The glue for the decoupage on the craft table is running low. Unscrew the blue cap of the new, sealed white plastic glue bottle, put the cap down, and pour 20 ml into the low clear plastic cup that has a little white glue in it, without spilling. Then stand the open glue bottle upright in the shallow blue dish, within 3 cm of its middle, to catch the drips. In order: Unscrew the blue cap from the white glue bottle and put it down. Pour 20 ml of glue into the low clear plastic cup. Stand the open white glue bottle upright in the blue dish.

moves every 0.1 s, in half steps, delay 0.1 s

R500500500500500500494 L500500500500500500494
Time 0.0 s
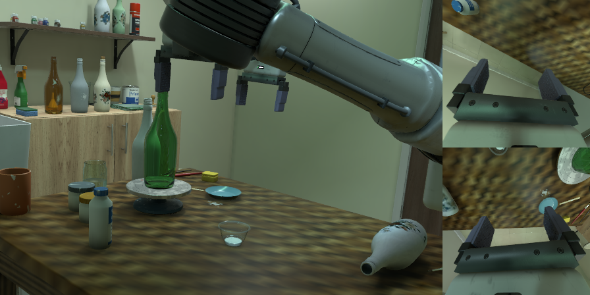C511 R523526527493600498413495549094e596498566 L486515448498600505594504466094e499486366

R498502501497498500500 L494504505500498500500
R497506500491498502500 L485512510500496500500
R493514501484496506500 L468528521499492498500
R487522500475492508500 L451542532499488498500
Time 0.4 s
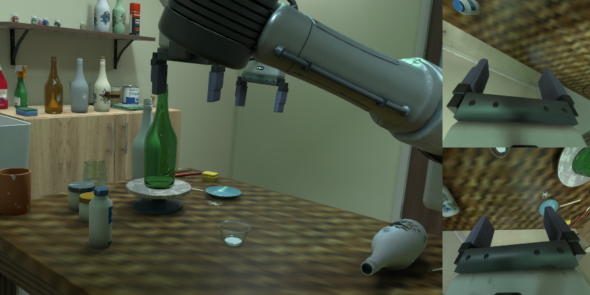C511 R523526527492599494413496548089e596500567 L483516449498600505595504468090e498486367

R484528503468490508494 L439552542499484498494
R483530501464490509500 L434556546497484500500
R484530500464490509496 L430560547497482500494e480506558
R484528500464490509500 L430560547500482500500e481508562
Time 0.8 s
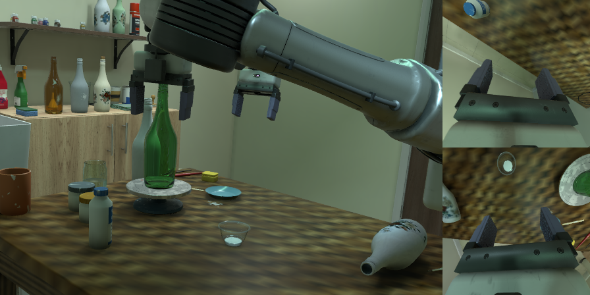C511 R519532527487594470409501542078e599509569 L470527458499600503598502479078e494488377

R484528500464490509500 L430558547500482500494
R483528501464490509500 L430558547498484501500
R484528503465490511500 L432558546497484500494
R486528501465490511500 L432560546499482498500
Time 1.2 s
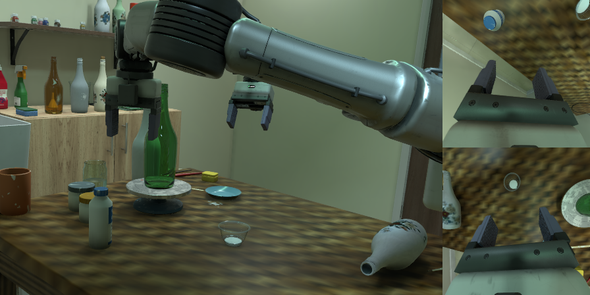C511 R516538528484582445406505534078e600521570 L456540468499600501600501491066e490491390

R486528501464488509500 L432558546500482500494
R484526500464488509500 L436556545498484501500
R484526503464490509500 L447544536498486501500
R484526503464490509500 L462532526500490500500
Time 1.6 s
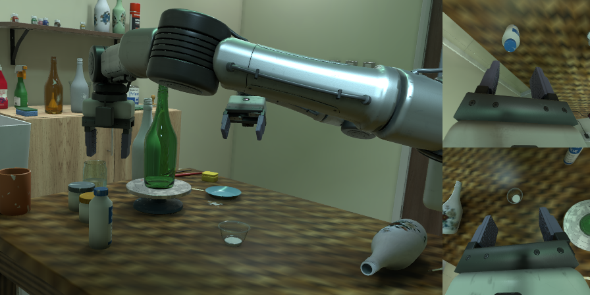C511 R513544528485564424403506525078e600532568 L442552477500600500600500504058e488497407

R486526501464490509500 L480516514
R486526501464490509500 L491506505
R487526503464490509500 L497500500
R485526504464490509500
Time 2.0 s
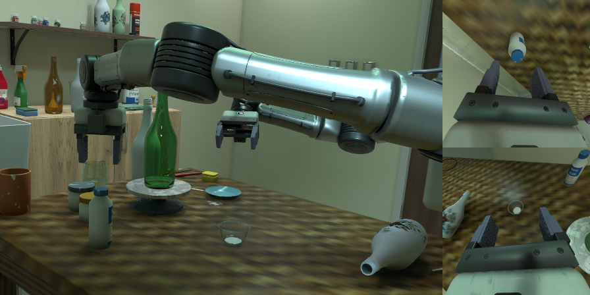C511 R510549529487540409401505516078e597542563 L438555480500600500600500507058e488501415

R485524504466490510500
R487522506468490508500
R490518503472492507500
R494512502481494505500
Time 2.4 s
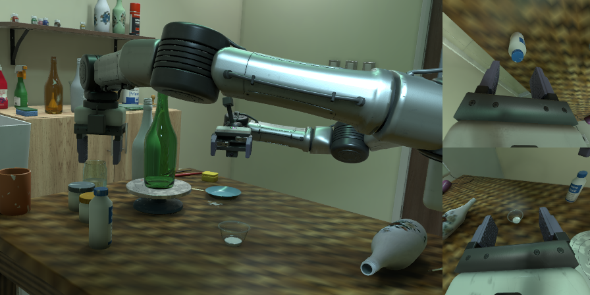C511 R507554530492516402400501508078e590546554 L438555480500600500600500507058e488501415

R496508501490496503500
R498502501
hold
hold
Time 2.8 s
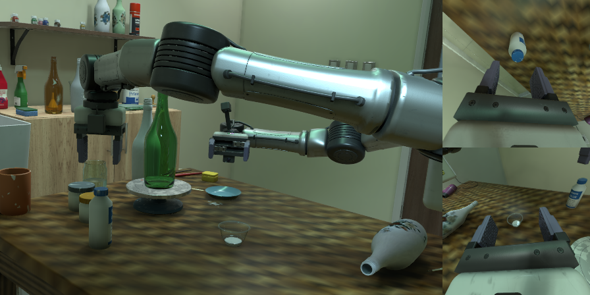C511 R506555530495508401400500505078e586546549 L438555480500600500600500507058e488501415

L500502500500500500481
L502508499
L502520499
L503536497
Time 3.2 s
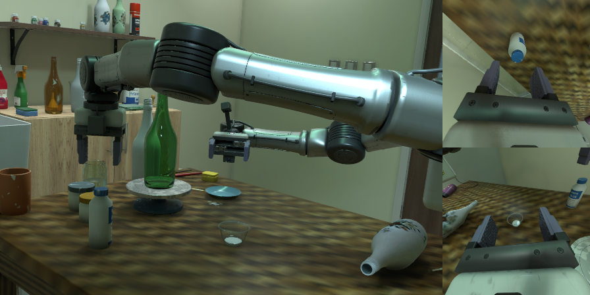C511 R506555530494509401400500506078e586546550 L438556480500600500600500507055e488501415

L506550498
L504550499e498514501
L503544497e498514501
L500536500
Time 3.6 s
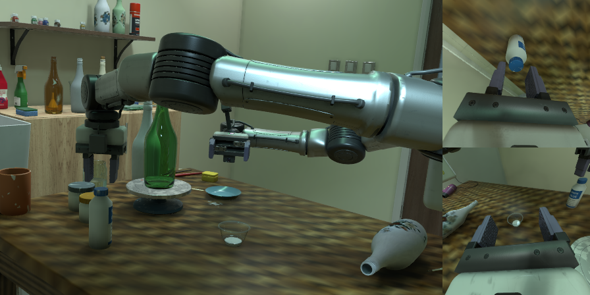C511 R506555530494509401400500506078e586546550 L439566479500600500600500507039e487505414

L499532498500498500461
L500524500
L500516500
hold
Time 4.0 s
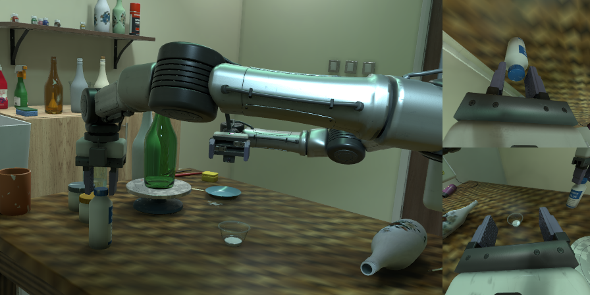C511 R506555530494509401400500506078e586546550 L439572479500600500600500508033e487508415

hold
hold
hold
hold
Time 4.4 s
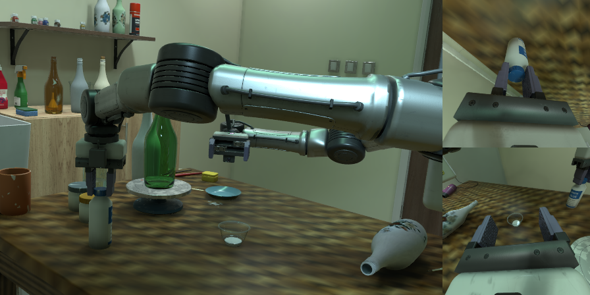C511 R506555530494509401400500506078e586546550 L439572479500600500600500508028e487508415

L500492500
L500480500
L500458500500502500500
L500442500
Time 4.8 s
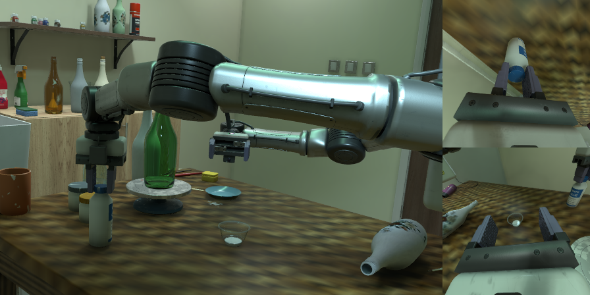C511 R506555530494509401400500506078e586546550 L439570479500600500600500507028e487508415

L498432501
L501430502
L516440507498506501500
L535456518498514501500
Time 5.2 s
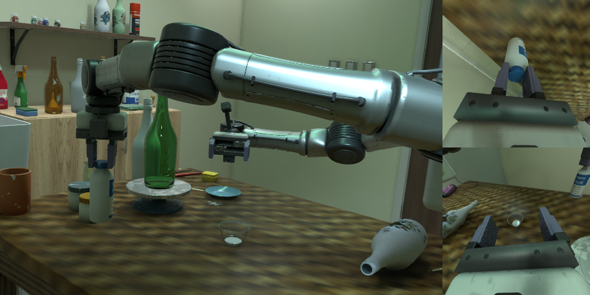C511 R506555530494509401400500506078e586546550 L440555479500600500600500506028e488501414

L561476533500524500500
L583492543502532499500e503480500
L593498547500536500500
L593500547499536498500
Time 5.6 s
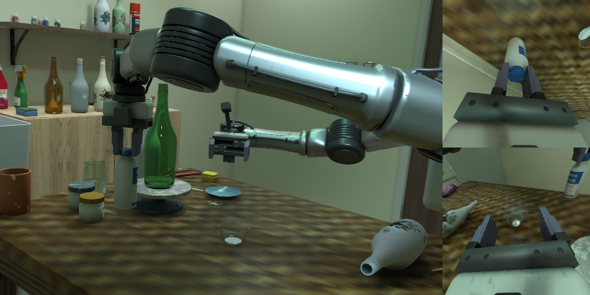C511 R506555530494509401400500506078e586546550 L454551487499600500599501487028e488497413

L592500549499536498500
L592500549502536499500
L595500549502536499500
L593500547499536498500
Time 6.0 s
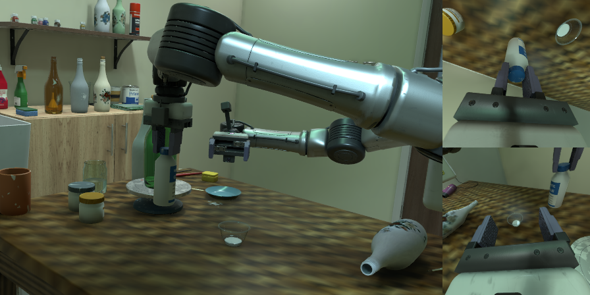C511 R506555530494509401400500506078e586546550 L473551497500600500592500461028e489494416

L593500547499536498500e510488544
L592500549500536500500
L591498547500536500500
L584500542500532500500
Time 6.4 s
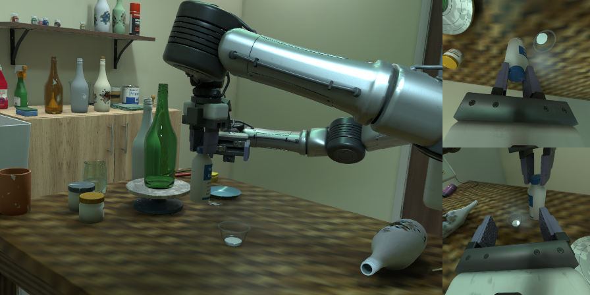C511 R506555530494509401400500506078e586546550 L493551507499600499579500438028e491492425

L564500533502524499500
L539500522502516499500
L518498509
hold
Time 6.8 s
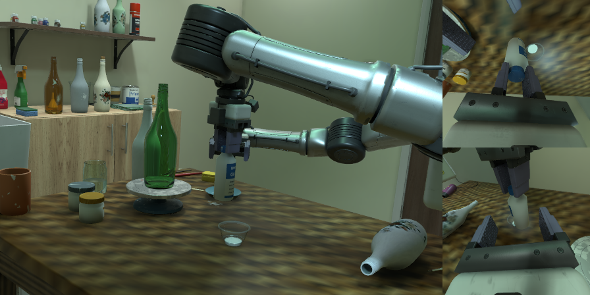C511 R506555530494509401400500506078e586546550 L505551513500600500568500427028e493492433

L499500498
hold
hold
hold
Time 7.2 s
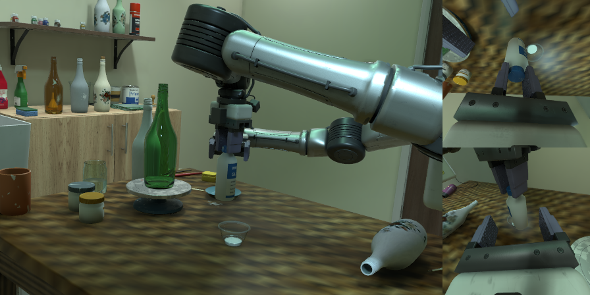C511 R506555530494509401400500506078e586546550 L506551513500600500568500427028e494492433

R499504496500500500494 L500500500500522500500
R500510487 L500500500500548500500
R499520477 L500500500500574500500e500502500
R500528469 L500500500500592500500
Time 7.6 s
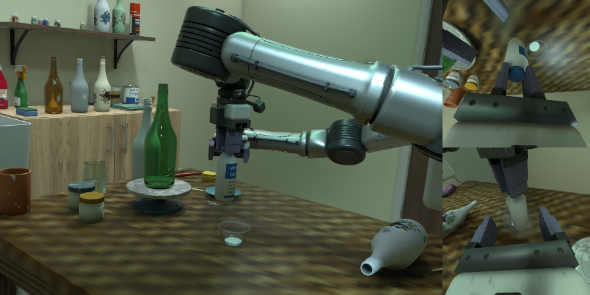C511 R506557528494509401400500506077e586547549 L505551513500600500549500413028e493493433

R498532463500500500494 L500498500500602500500
R499530462 L500500500499604498500
R498524463500502500497 L500500500500604500500
R499520464 L500500500500604500500
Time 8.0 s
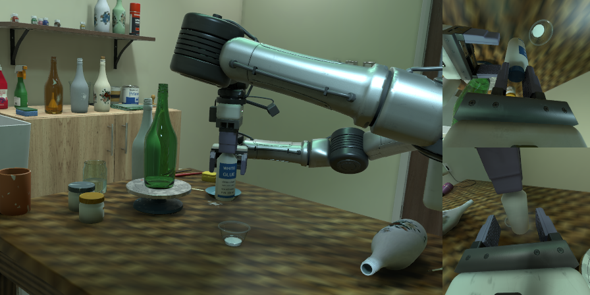C511 R506563521494509401400500506064e587552548 L505551513500600500478500402028e493495433

R499514464 L500500500500604500500e500504503
R498508466 L500498500500604500500
R496504467 L500498500500604500500
R497504468500500500494 L500500500500602500500
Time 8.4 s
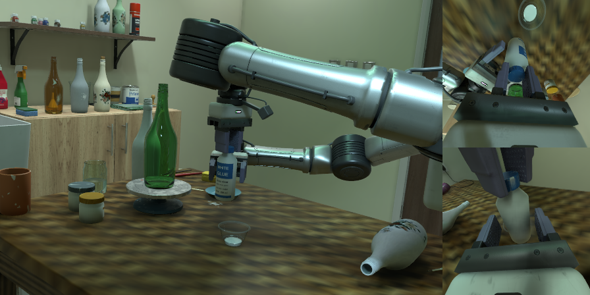C511 R505566513494509401400500506063e589557546 L506551513500600500417500445028e492497433

R499506477 L500500500500586500500
R500504484500500500494 L500500500500564500500
L498500501500536500500
R499500498500500500494
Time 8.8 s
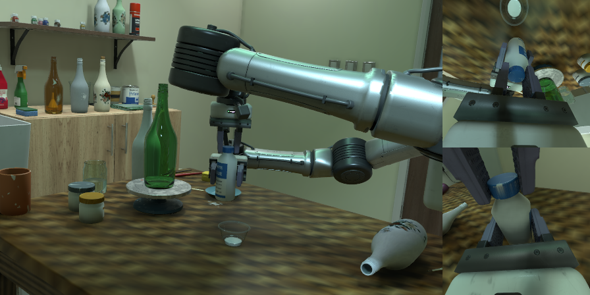C511 R505567508494509401400500506051e589559545 L505551513500600500400500497028e492500432

hold
R501500502500500500494 L500498500
hold
hold
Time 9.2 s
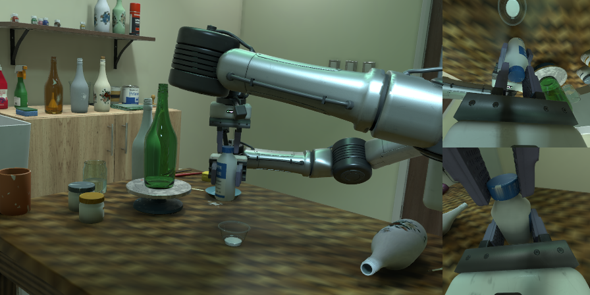C511 R505567509494509401400500506047e589559544 L505551513500600500400500500028e492500433

hold
R498500501500502500500 L500500500500486500500
R498500501500504500500 L500500500500466500500
R497500500500512500500 L499498498498432501500e503486500
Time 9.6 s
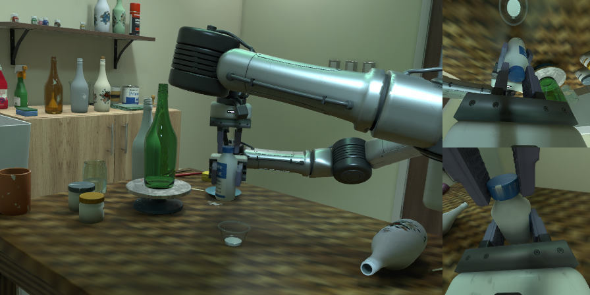C511 R505567509495509401400500505046e589558545 L506551513500600500400500495028e492500433

R496500501500520500500 L499498498498404501500
R497500503500522500500 L500498500500392500500
R498500501500518500500 L501500502500392500500
R498500501500516500500 L500498500498394501500e503486500
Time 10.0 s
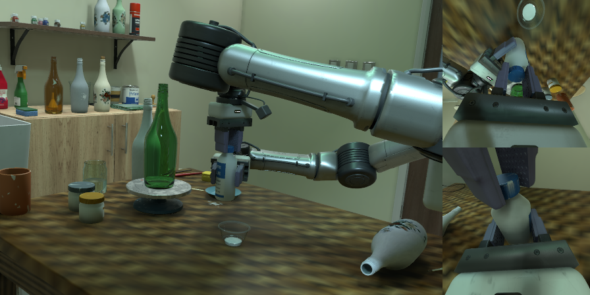C511 R505567509483509402401500517046e593562547 L506551513501600500425500434028e492498432

R496500501500516500500 L500498500498394501500
R496500501500516500500 L500498500500394503500
R498500501500516500500 L500500500500394503500e504482502
R498500501499516498500 L500500500500394500500
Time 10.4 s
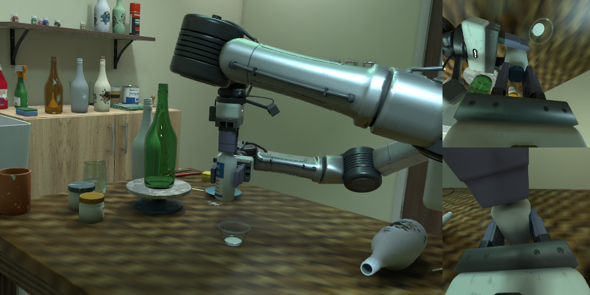C511 R504566509472509404404500528046e598565549 L505551513500600500493500400028e493496433

R498500501499516498500 L500498500500394500500
R496500501500516500500 L499498498500394503500
R497500503500516500500 L500498500500394503500e507478502
R498500501499516498500 L500498500501394502500
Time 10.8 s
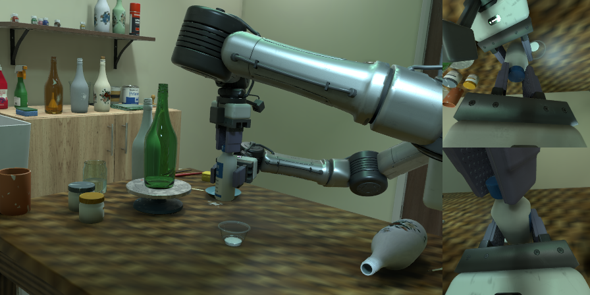C511 R504567509461509408408499539046e603568551 L505551513500600500565500424028e493493433

R498500501499516498500 L500498500498394501500
R497500503500516500500 L500498500498394501500
R497500503500516500500 L500498500500394503500
R498500501502516499500 L500498500500394503500e507478502
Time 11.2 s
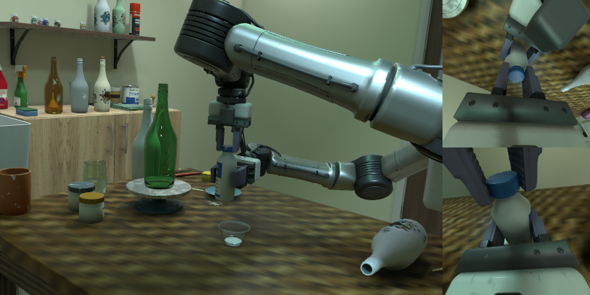C511 R503566509451508414413500550046e607571552 L505551513500600500600500491028e495489434

R498502501500516497500 L502500499500394500500
R498502504499516498500 L500498500501394502500
R497500503500516500500 L500498500500394503500e511476507
R497500503500516500500 L500498500498394501500
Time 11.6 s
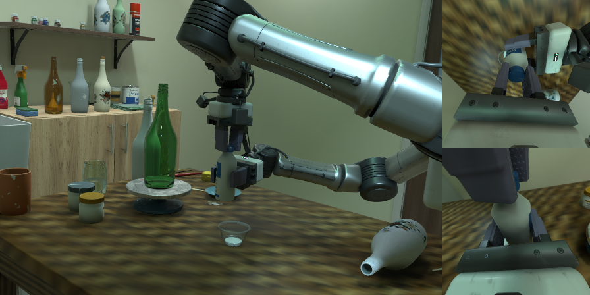C511 R503567509441508420420500559046e611572553 L505551513500600500578500563028e496486434

R498500501500516497500 L500498500500394500500
R498500501500516497500 L500498500500394500500e512476505
R497500503500516500500 L500498500498394501500
R498500504500516500500 L500498500498394501500
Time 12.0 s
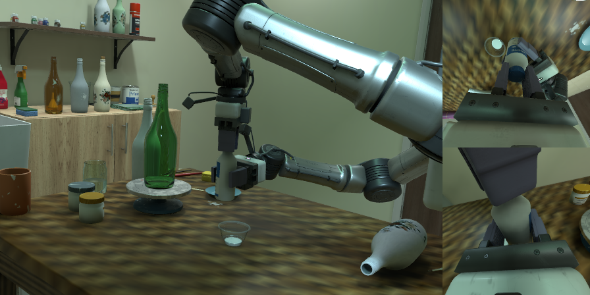C511 R502566510432509428427500569046e614573555 L505550513500600500512500599028e498481435

R500500503502516499500 L502498499501392502500
R497500503502516499500 L502496499501394502500
R498500501499514498500 L500496500498398501500e519470510
R500502503499512498500e507486515 L500494500498414501500
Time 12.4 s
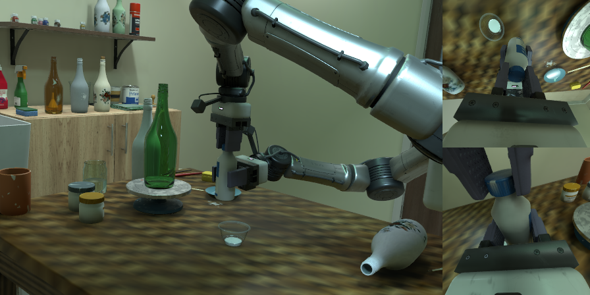C511 R502566510424509436436499577046e616572557 L505550513500600500439500579028e500476436

R500500503500510500500 L500494500500434500500
L500498500500464500500
L499500498500488500500
L500500500500498500500
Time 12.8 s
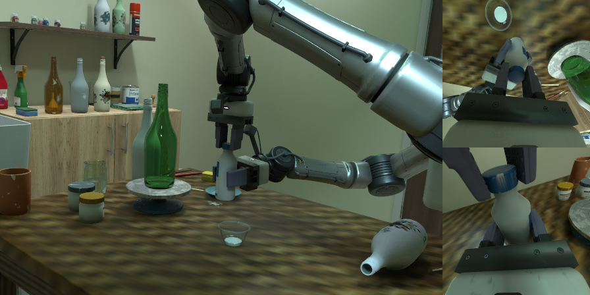C511 R502566511420509440440500580046e618570559 L506550513499600499413500549028e503472438

L500500500
R500500500 L500498500
L500492500
L500484500
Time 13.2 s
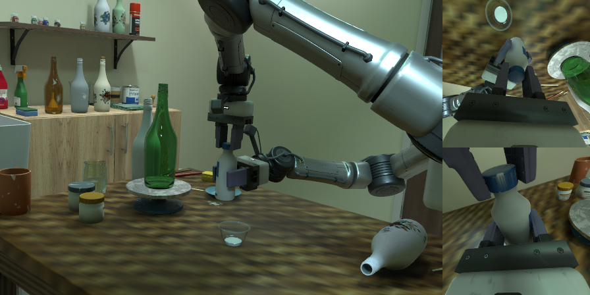C511 R502566511420509440440500580046e618570559 L506549513499600500413500549028e503472438

L496472498
L491464492500504500500
L469476471500516500500
L445492452500528500500
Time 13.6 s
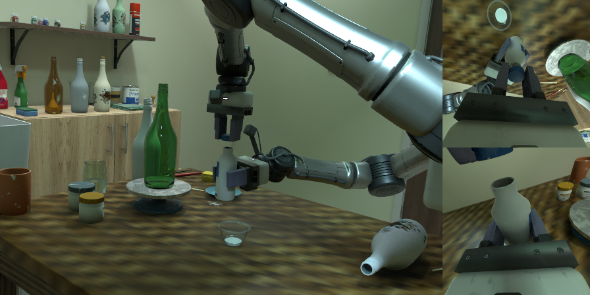C511 R502566511420509440440500580046e618570559 L504543512499600500414500551028e504470436

L432504439500534500500
L431510435500536500500
L436520441500534500500e466540437
L444530451500532500500e468548446
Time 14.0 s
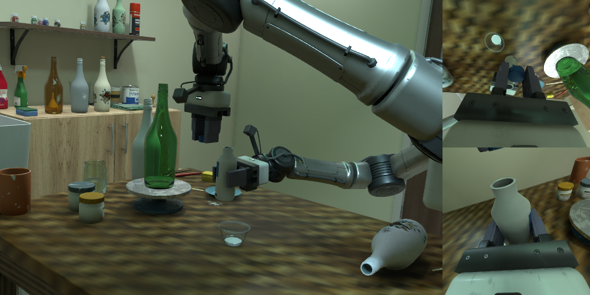C511 R502566510420509440440500580046e618570559 L490544499500600500429500570028e498473423

L455546462500528500500
L466560468500526500500
L478576479500524500500
L488588489500522500500
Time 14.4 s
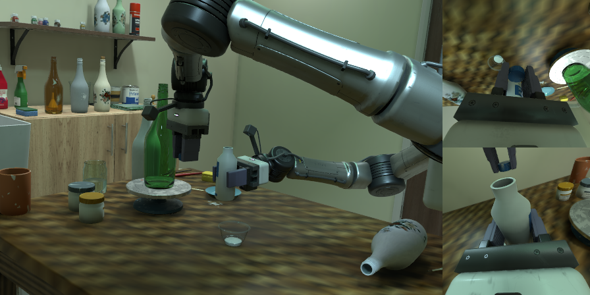C511 R502566510420509440440500580046e618570559 L481555491500600500445500583028e492482414

L497598497500520500500e485560510
L500604500500518500500e485570510
L500604500501518502500e487570513
L500604500501518502500e492560519
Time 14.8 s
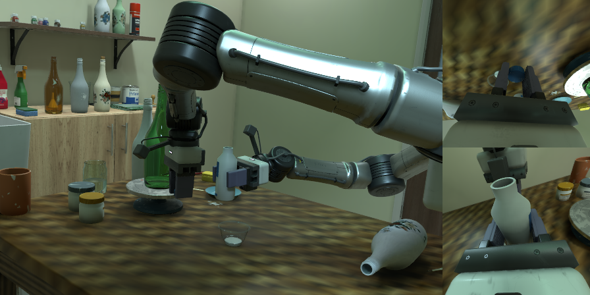C511 R502566510420509440440500580046e617571559 L481576490500600500458500591028e489495416

L500602500500516500500
L501592502500514500500
L500568500501510502500
L502540499
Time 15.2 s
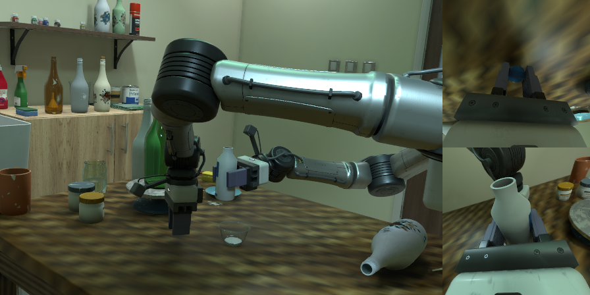C511 R502566510420509440440500580046e617570559 L481597490500600500468500595028e488507420

L499520498
L500512500500500500518
L498506501
hold
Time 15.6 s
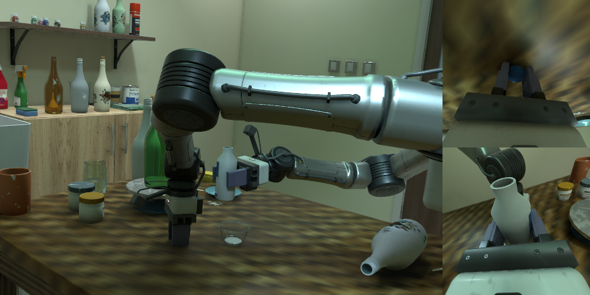C511 R502566510420509440440500580046e617570559 L481601490500600500469500595028e488511421

L500502500
hold
hold
hold
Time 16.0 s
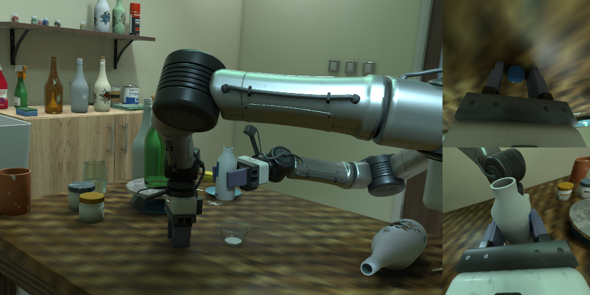C511 R502566511420509440440500580046e618571559 L481601490500600500469500595046e488511421

hold
R502500496503498500500 L500488500
R502502490507494502500 L500472500
R504504483514488504500 L500446500
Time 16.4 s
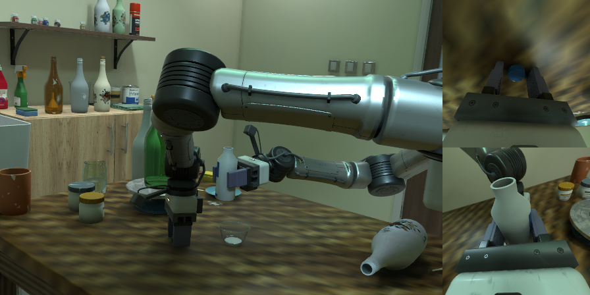C511 R502567510421509440439498579046e617570559 L481600490500600500469499595046e488511421

R507504476519482505500 L499428496501500502500
R508504475522478505500 L501418486505500506500
R508504472524476507500 L507418474509502514500
R508506475525478508500 L512420459515504521500e500458415
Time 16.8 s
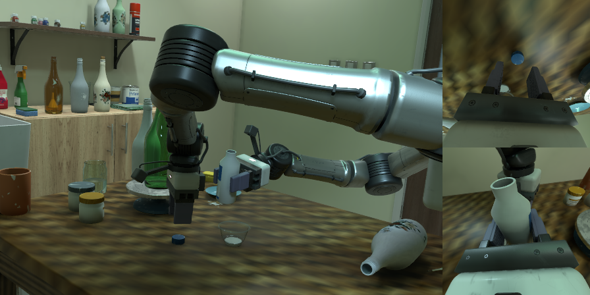C511 R504568505429516431430485569046e615570559 L481584488496600503470496595046e488503416

R506510479526482507500 L514424447519506526500e503470399
R504514486526486507500 L513424443520506527500e509470394
R502516490526488510500 L514424444521506529500e515472399
R502518499527490511500 L515426446521506529500e519480401
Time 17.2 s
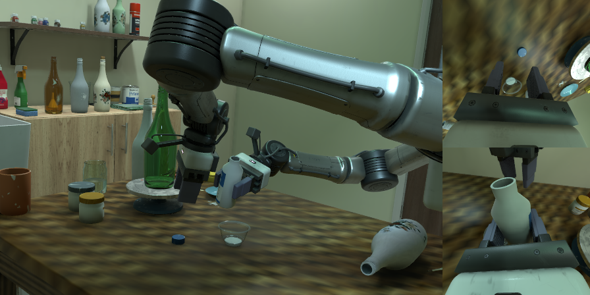C511 R505570501437525427423469556046e612567559 L484568477478596517476477594046e488495396

R500522503527494511500 L515432449519506526500e522490407
R496524508527498511500 L509450461514504520500e518496431
R495526512527500511500 L505468475510502512500
R493526516529500513500 L502484490
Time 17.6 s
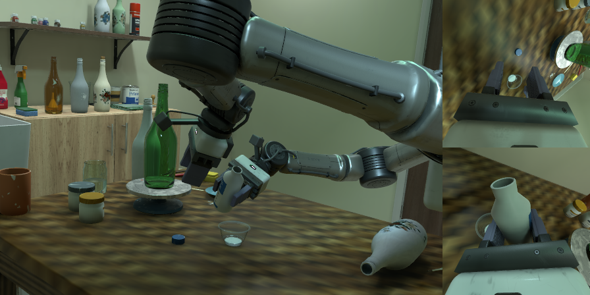C511 R505575502437535430424453545046e611565560 L486555468462588530485462591046e493492377

R494524515526500512500
R495518509520500509500
R497510505512500505500
hold
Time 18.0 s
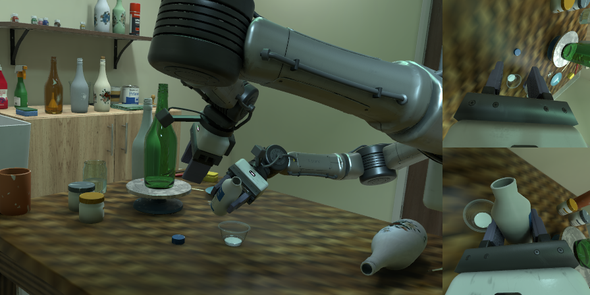C511 R503579505434541437428440536046e611564561 L487554467461587531485461591046e493492375

hold
hold
R500502503504500502500
R498504504511500504500
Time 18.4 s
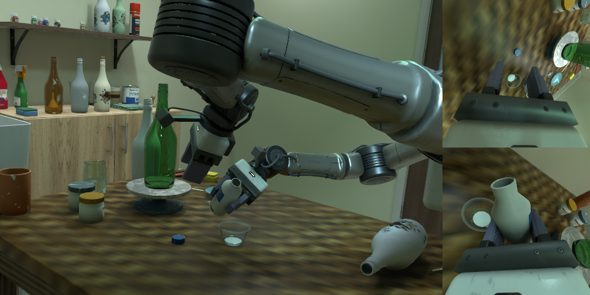C511 R503580505434541437429439535046e611563561 L487554467462587531485461591046e493492375

R495506507519500508500
R495508509525500511500
R495510509527498514500
R496510508530498514500
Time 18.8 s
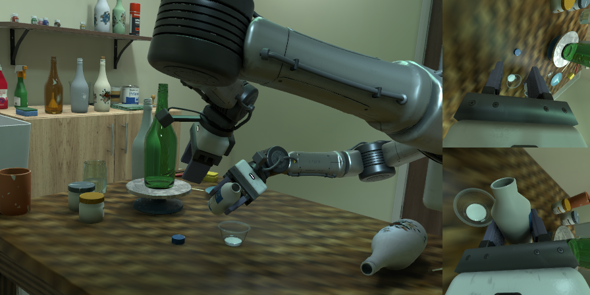C511 R502581506431546444433430525046e610562562 L486554467462587531485461591046e493492375

R496506508530500514500
R496504508530500514500
R498502507530500514500
R497502505529500513500
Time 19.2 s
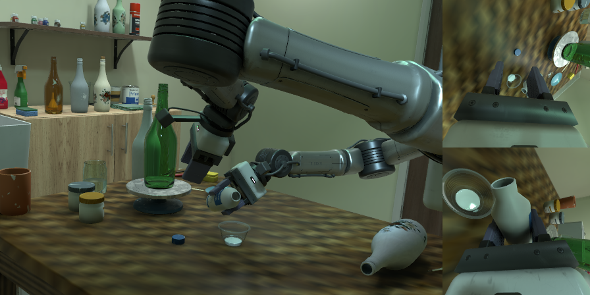C511 R502582508427550454441420508046e610560563 L487554467462587531485461591046e493492375

R498500504530500514500
R498498501530500514500
R500496503530500514500
R498492501530500514500
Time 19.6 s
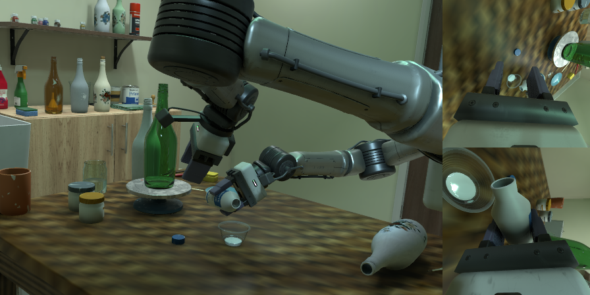C511 R501582509421551465449414490046e610561562 L487554467462587531485461591046e493492375

R500490500529500513500
R500488497526500512500
R502490499520500509500
R500494500512500505500
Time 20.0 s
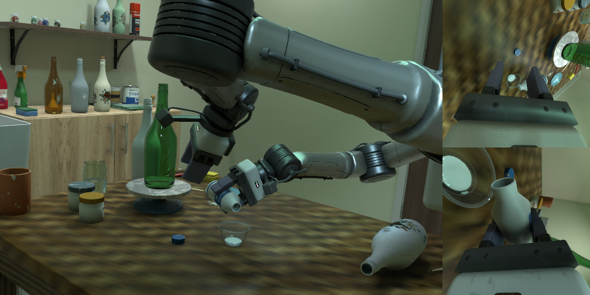C511 R501580509417549475458414472046e610562561 L487554467462587531485461591046e493492375

R500498500505500503500
hold
R500500500
hold
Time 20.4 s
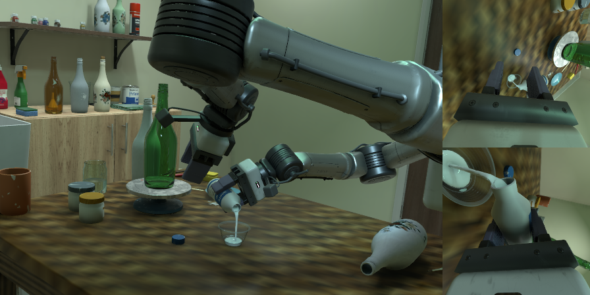C511 R501580509416548477459414469046e611563561 L487554467462587531485461591046e493492375

hold
hold
hold
hold
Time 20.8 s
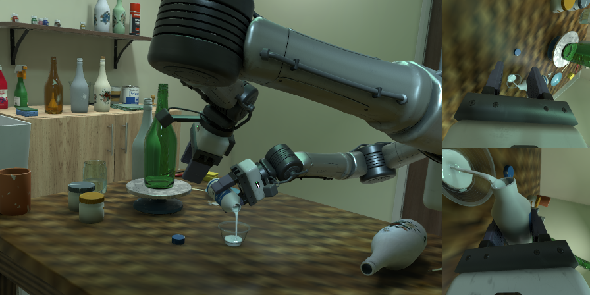C511 R501580509416548477459414469046e611563561 L487554467462587531485461591046e493492375

hold
hold
hold
hold
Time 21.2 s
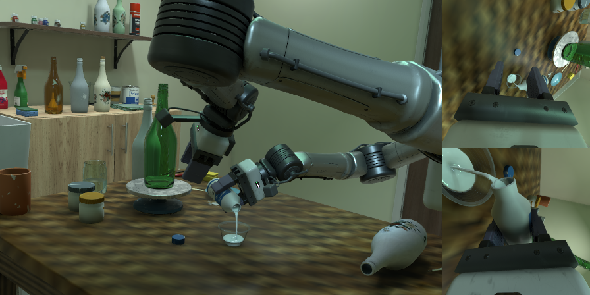C511 R501580509416548477459414469046e610563561 L487554467462587531485461591046e493492375

hold
hold
hold
hold
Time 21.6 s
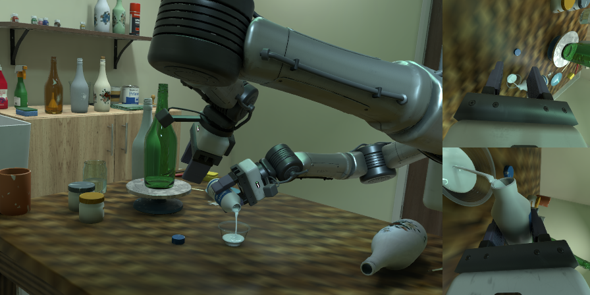C511 R501580509416548477459414469046e611563561 L487554467462587531485461591046e493492375

hold
hold
hold
hold
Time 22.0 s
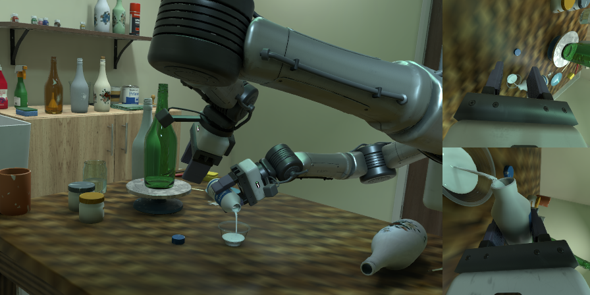C511 R501580509416548477459414469046e611563561 L487554467462587531485461591046e493492375

hold
R500500500499500498500
R500506500489500493500
R498512501478502489500
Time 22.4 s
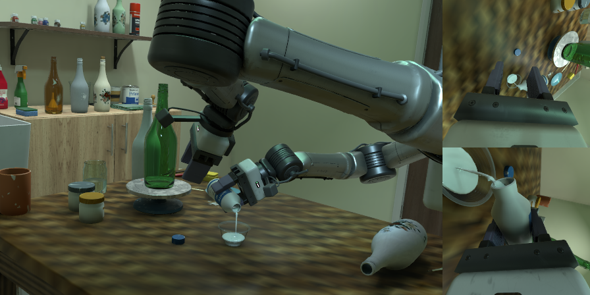C511 R501580509416549476458414470046e610563561 L487554467462587531485461591046e493492375

R498510501480502491500
R500506500485500494500
R500504500492500496500
R500502500495500497500
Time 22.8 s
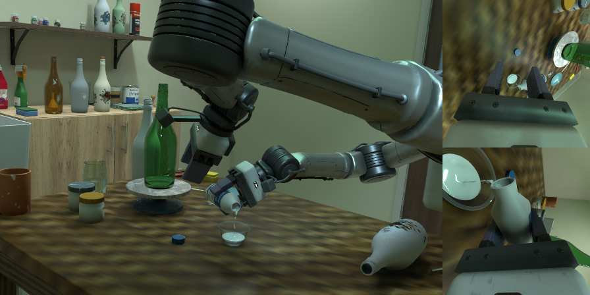C511 R501582509419550470453413482046e611562561 L487554467462587531485461591046e493492375

R500500500495500497500
R500500500492500496500
R502502499485500494500
R500502497480500491500
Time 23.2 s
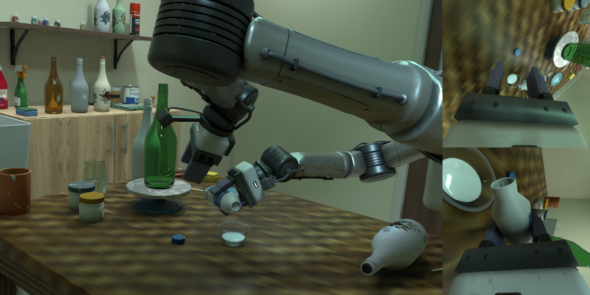C511 R501582509420551468451414486046e610562562 L487554467462587531485461591046e493492375

R500500497475500489500e496484508
R500500497473500486500
R502500499471500487500
R503500497473500489500
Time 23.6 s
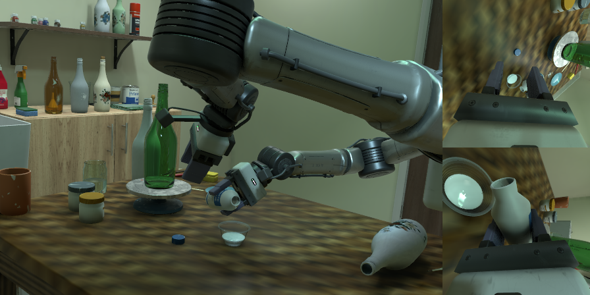C511 R501583508425551458443418502046e610560563 L486554467462587531485461591046e493492375

R502498496480500491500
R500498497486500493500
hold
hold
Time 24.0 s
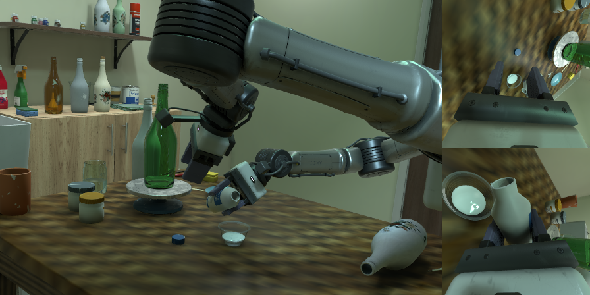C511 R502582508428549451439422513046e610559563 L487554467462587531485461591046e493492375

hold
hold
hold
R500500500
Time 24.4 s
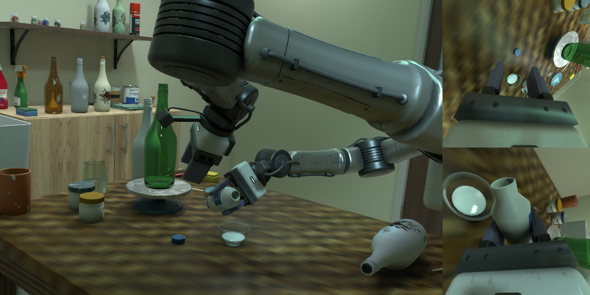C511 R502582507428549451439422513046e610559563 L487554467462587531485461591046e493492375

hold
hold
R502498499496500498500
R502498499492500496500
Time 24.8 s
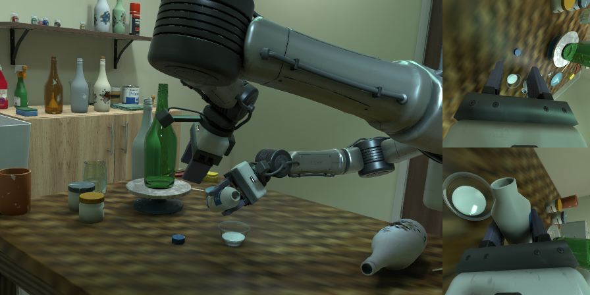C511 R502582507428549451439422513046e610559563 L487554467462587531485461591046e493492375

R503496497484498493500
R505494493475498489500
R505490491471500487500
R504490489470500486500
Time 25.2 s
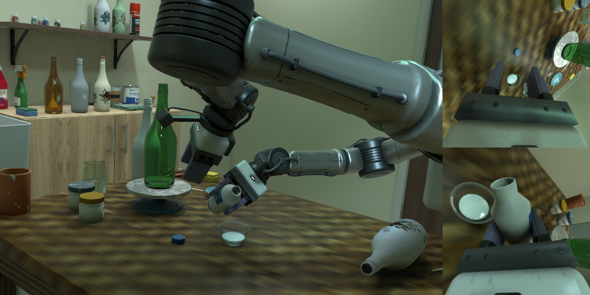C511 R502581506431546444434429523046e610560563 L487554467462587531485461591046e493492375

R505484488469500484500
R507478486467500486500
R507472484467500486500
R507470484466500484500
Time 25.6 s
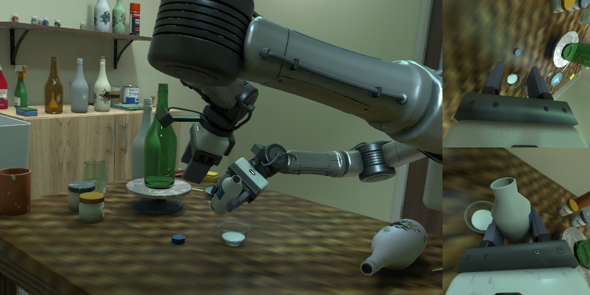C511 R504578504436539434427444538046e611562562 L487554467462587531485461591046e493492375

R507466484466500484500
R507468486466500484500
R505472506470504489500
R503478532474510490500
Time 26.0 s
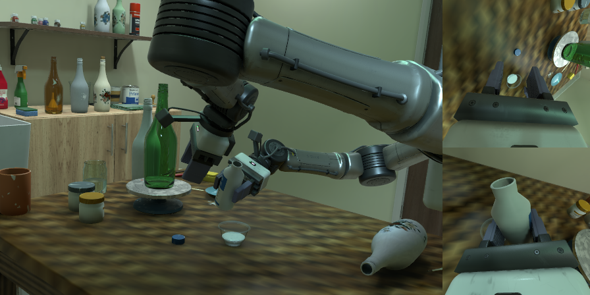C511 R505571501439529426421464550046e611564560 L487554467462587531485461591046e493492375

R500488562479516494500
R496494589483522498500
R494498606486526499500
R494498609487528500500
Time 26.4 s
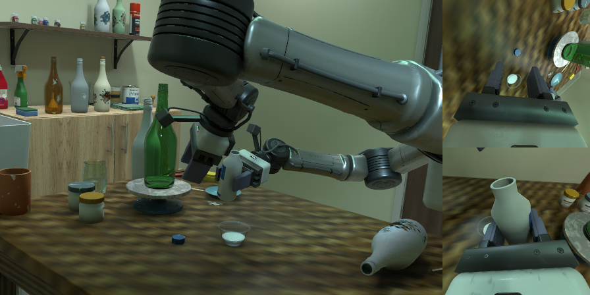C511 R505569515431521431428475565046e616566562 L487554467462587531485461591046e493492375

R492498610487528500500
R493500607487526500500
R494498609487526497500
R495498608487528497500
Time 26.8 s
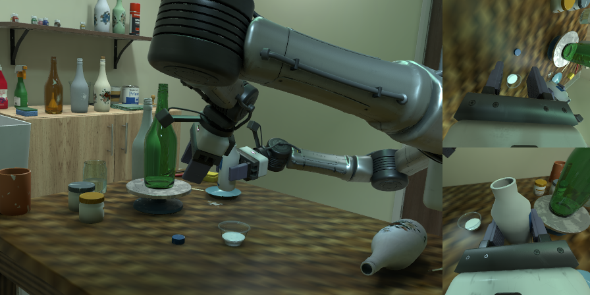C511 R504568539419515444442482579046e622567564 L487554467462587531485461591046e493492375

R495498610487528500500
R495500608487526500500
R495500608486526499500
R494498609487528497500
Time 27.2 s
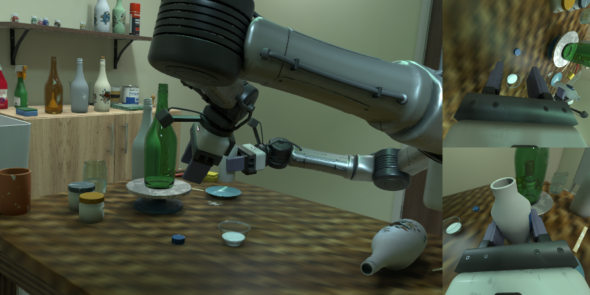C511 R503568562409511459458491590046e625567565 L487554467462587531485461591046e493492375

R495504600489526499500
R496512589490522500500
R499530558493514501500
R499544530497508500500
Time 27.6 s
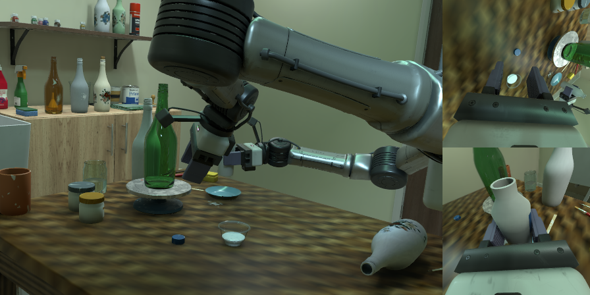C511 R502569582404509475474499597046e624566566 L487554467462587531485461591046e493492375

R499544508
R498532501
R499516498
hold
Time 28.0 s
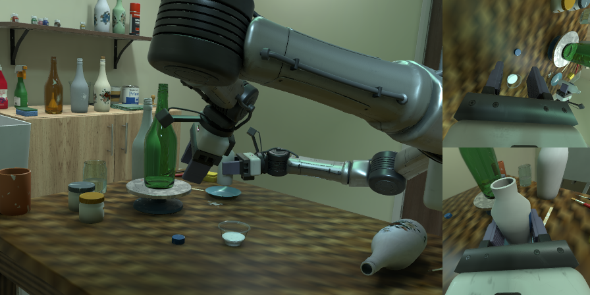C511 R502577584403509477476499597046e621569562 L487554467462587531485461591046e493492375

hold
R501506502
R501512502
R500524500499502498500
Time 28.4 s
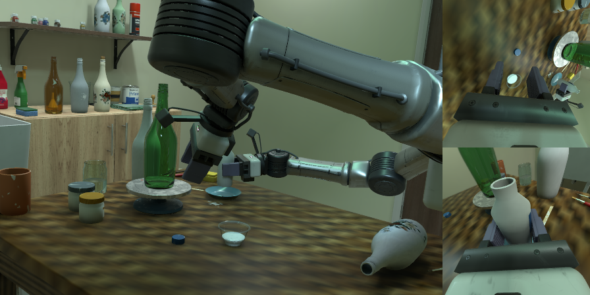C511 R502579584403509476476499597046e621569562 L487554467462587531485461591046e493492375

R500532500
R500532500
R500524500
R500516500
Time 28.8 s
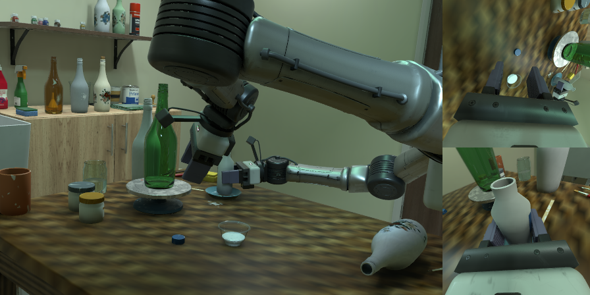C511 R502585584403509477477500597046e620572560 L487554467462587531485461591046e493492375

R500510500
hold
hold
hold
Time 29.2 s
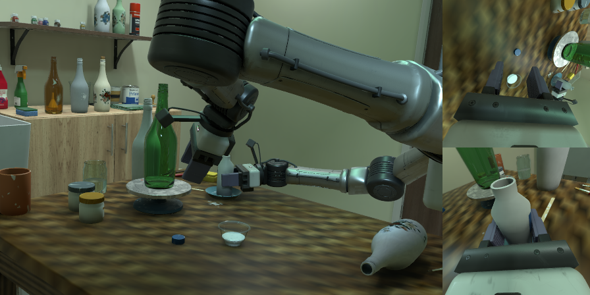C511 R502586584403509477477500597046e619572558 L487554467462587531485461591046e493492375

hold
R500502500500500500528
hold
hold
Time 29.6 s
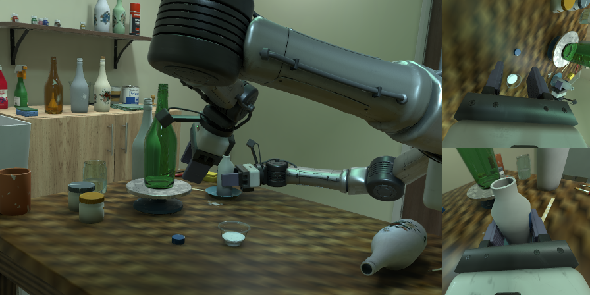C511 R502586584403509477477500597046e619572558 L487554467462587531485461591046e493492375

hold
hold
R500498500
hold
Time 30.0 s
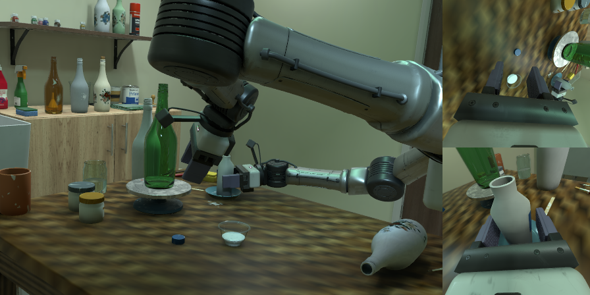C511 R502587584403509477477500597071e619572558 L487554467462587531485461591046e493492375

hold
R506498501
R515494503
R530490509
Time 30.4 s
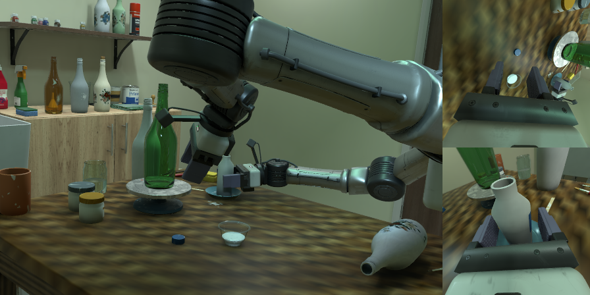C511 R503586584403509477477500597074e620572559 L486554467462587531485461591046e493492375

R550480513
R560472516500500497500
R562468516499500493500
R554460512503498485500
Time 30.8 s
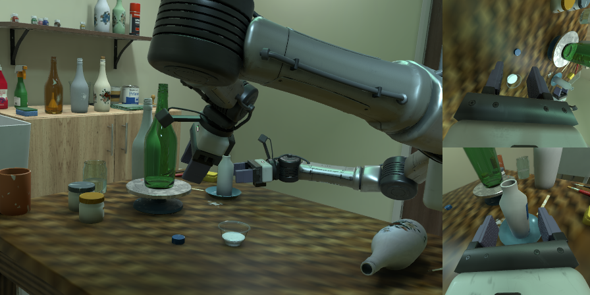C511 R513582587403511478478500597074e631572563 L487554467462587531485461591046e493492375

R545452510507498476500
R537446511509498470500
R536450512508498465500
R532458510506500469500
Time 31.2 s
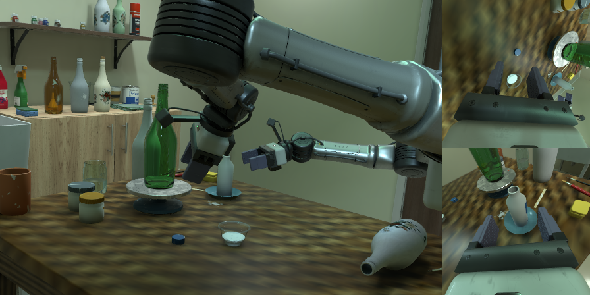C511 R522572589407529478477500597074e643559575 L487554467462587531485461591046e493492375

R522470505503500479500
R513484500501500489500
hold
R500498500502500499500
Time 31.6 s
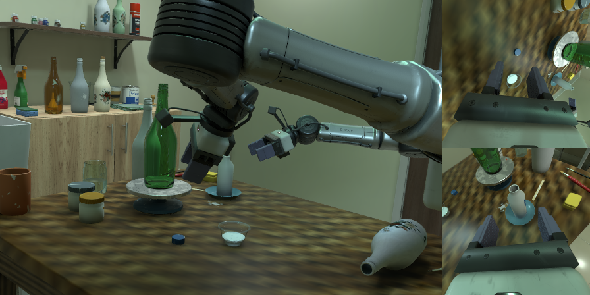C511 R527566590412542479477501597074e647547582 L487554467462587531485461591046e493492375

R498500501
hold
hold
hold
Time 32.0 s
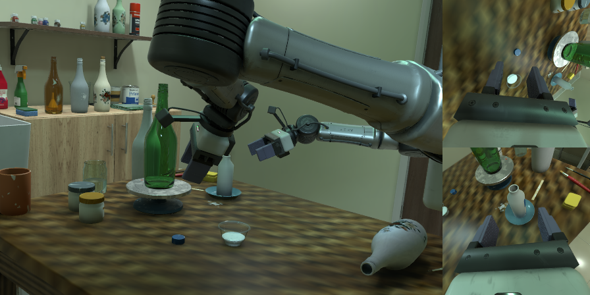C511 R527566590412542479477500597074e647546582 L487554467462587531485461591046e493492375

hold
hold
hold
hold
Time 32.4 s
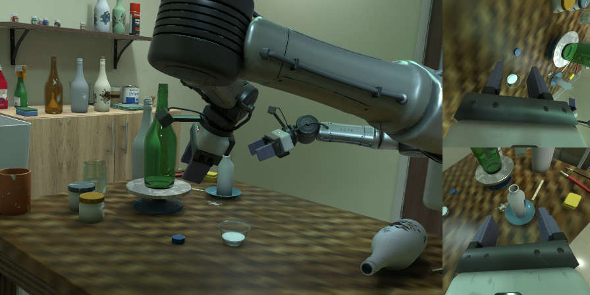C511 R527566590412542479477500597074e647546582 L487554467462587531485461591046e493492375

hold
hold
hold
hold
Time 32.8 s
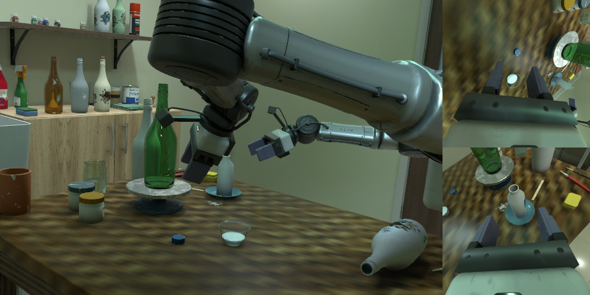C511 R527566590412542479477500597074e647546582 L487554467462587531485461591046e493492375

hold
hold
hold
hold
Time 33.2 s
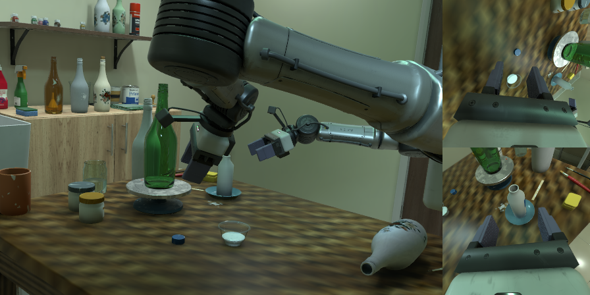C511 R527566590412542479477500597074e647546582 L487554467462587531485461591046e493492375

done
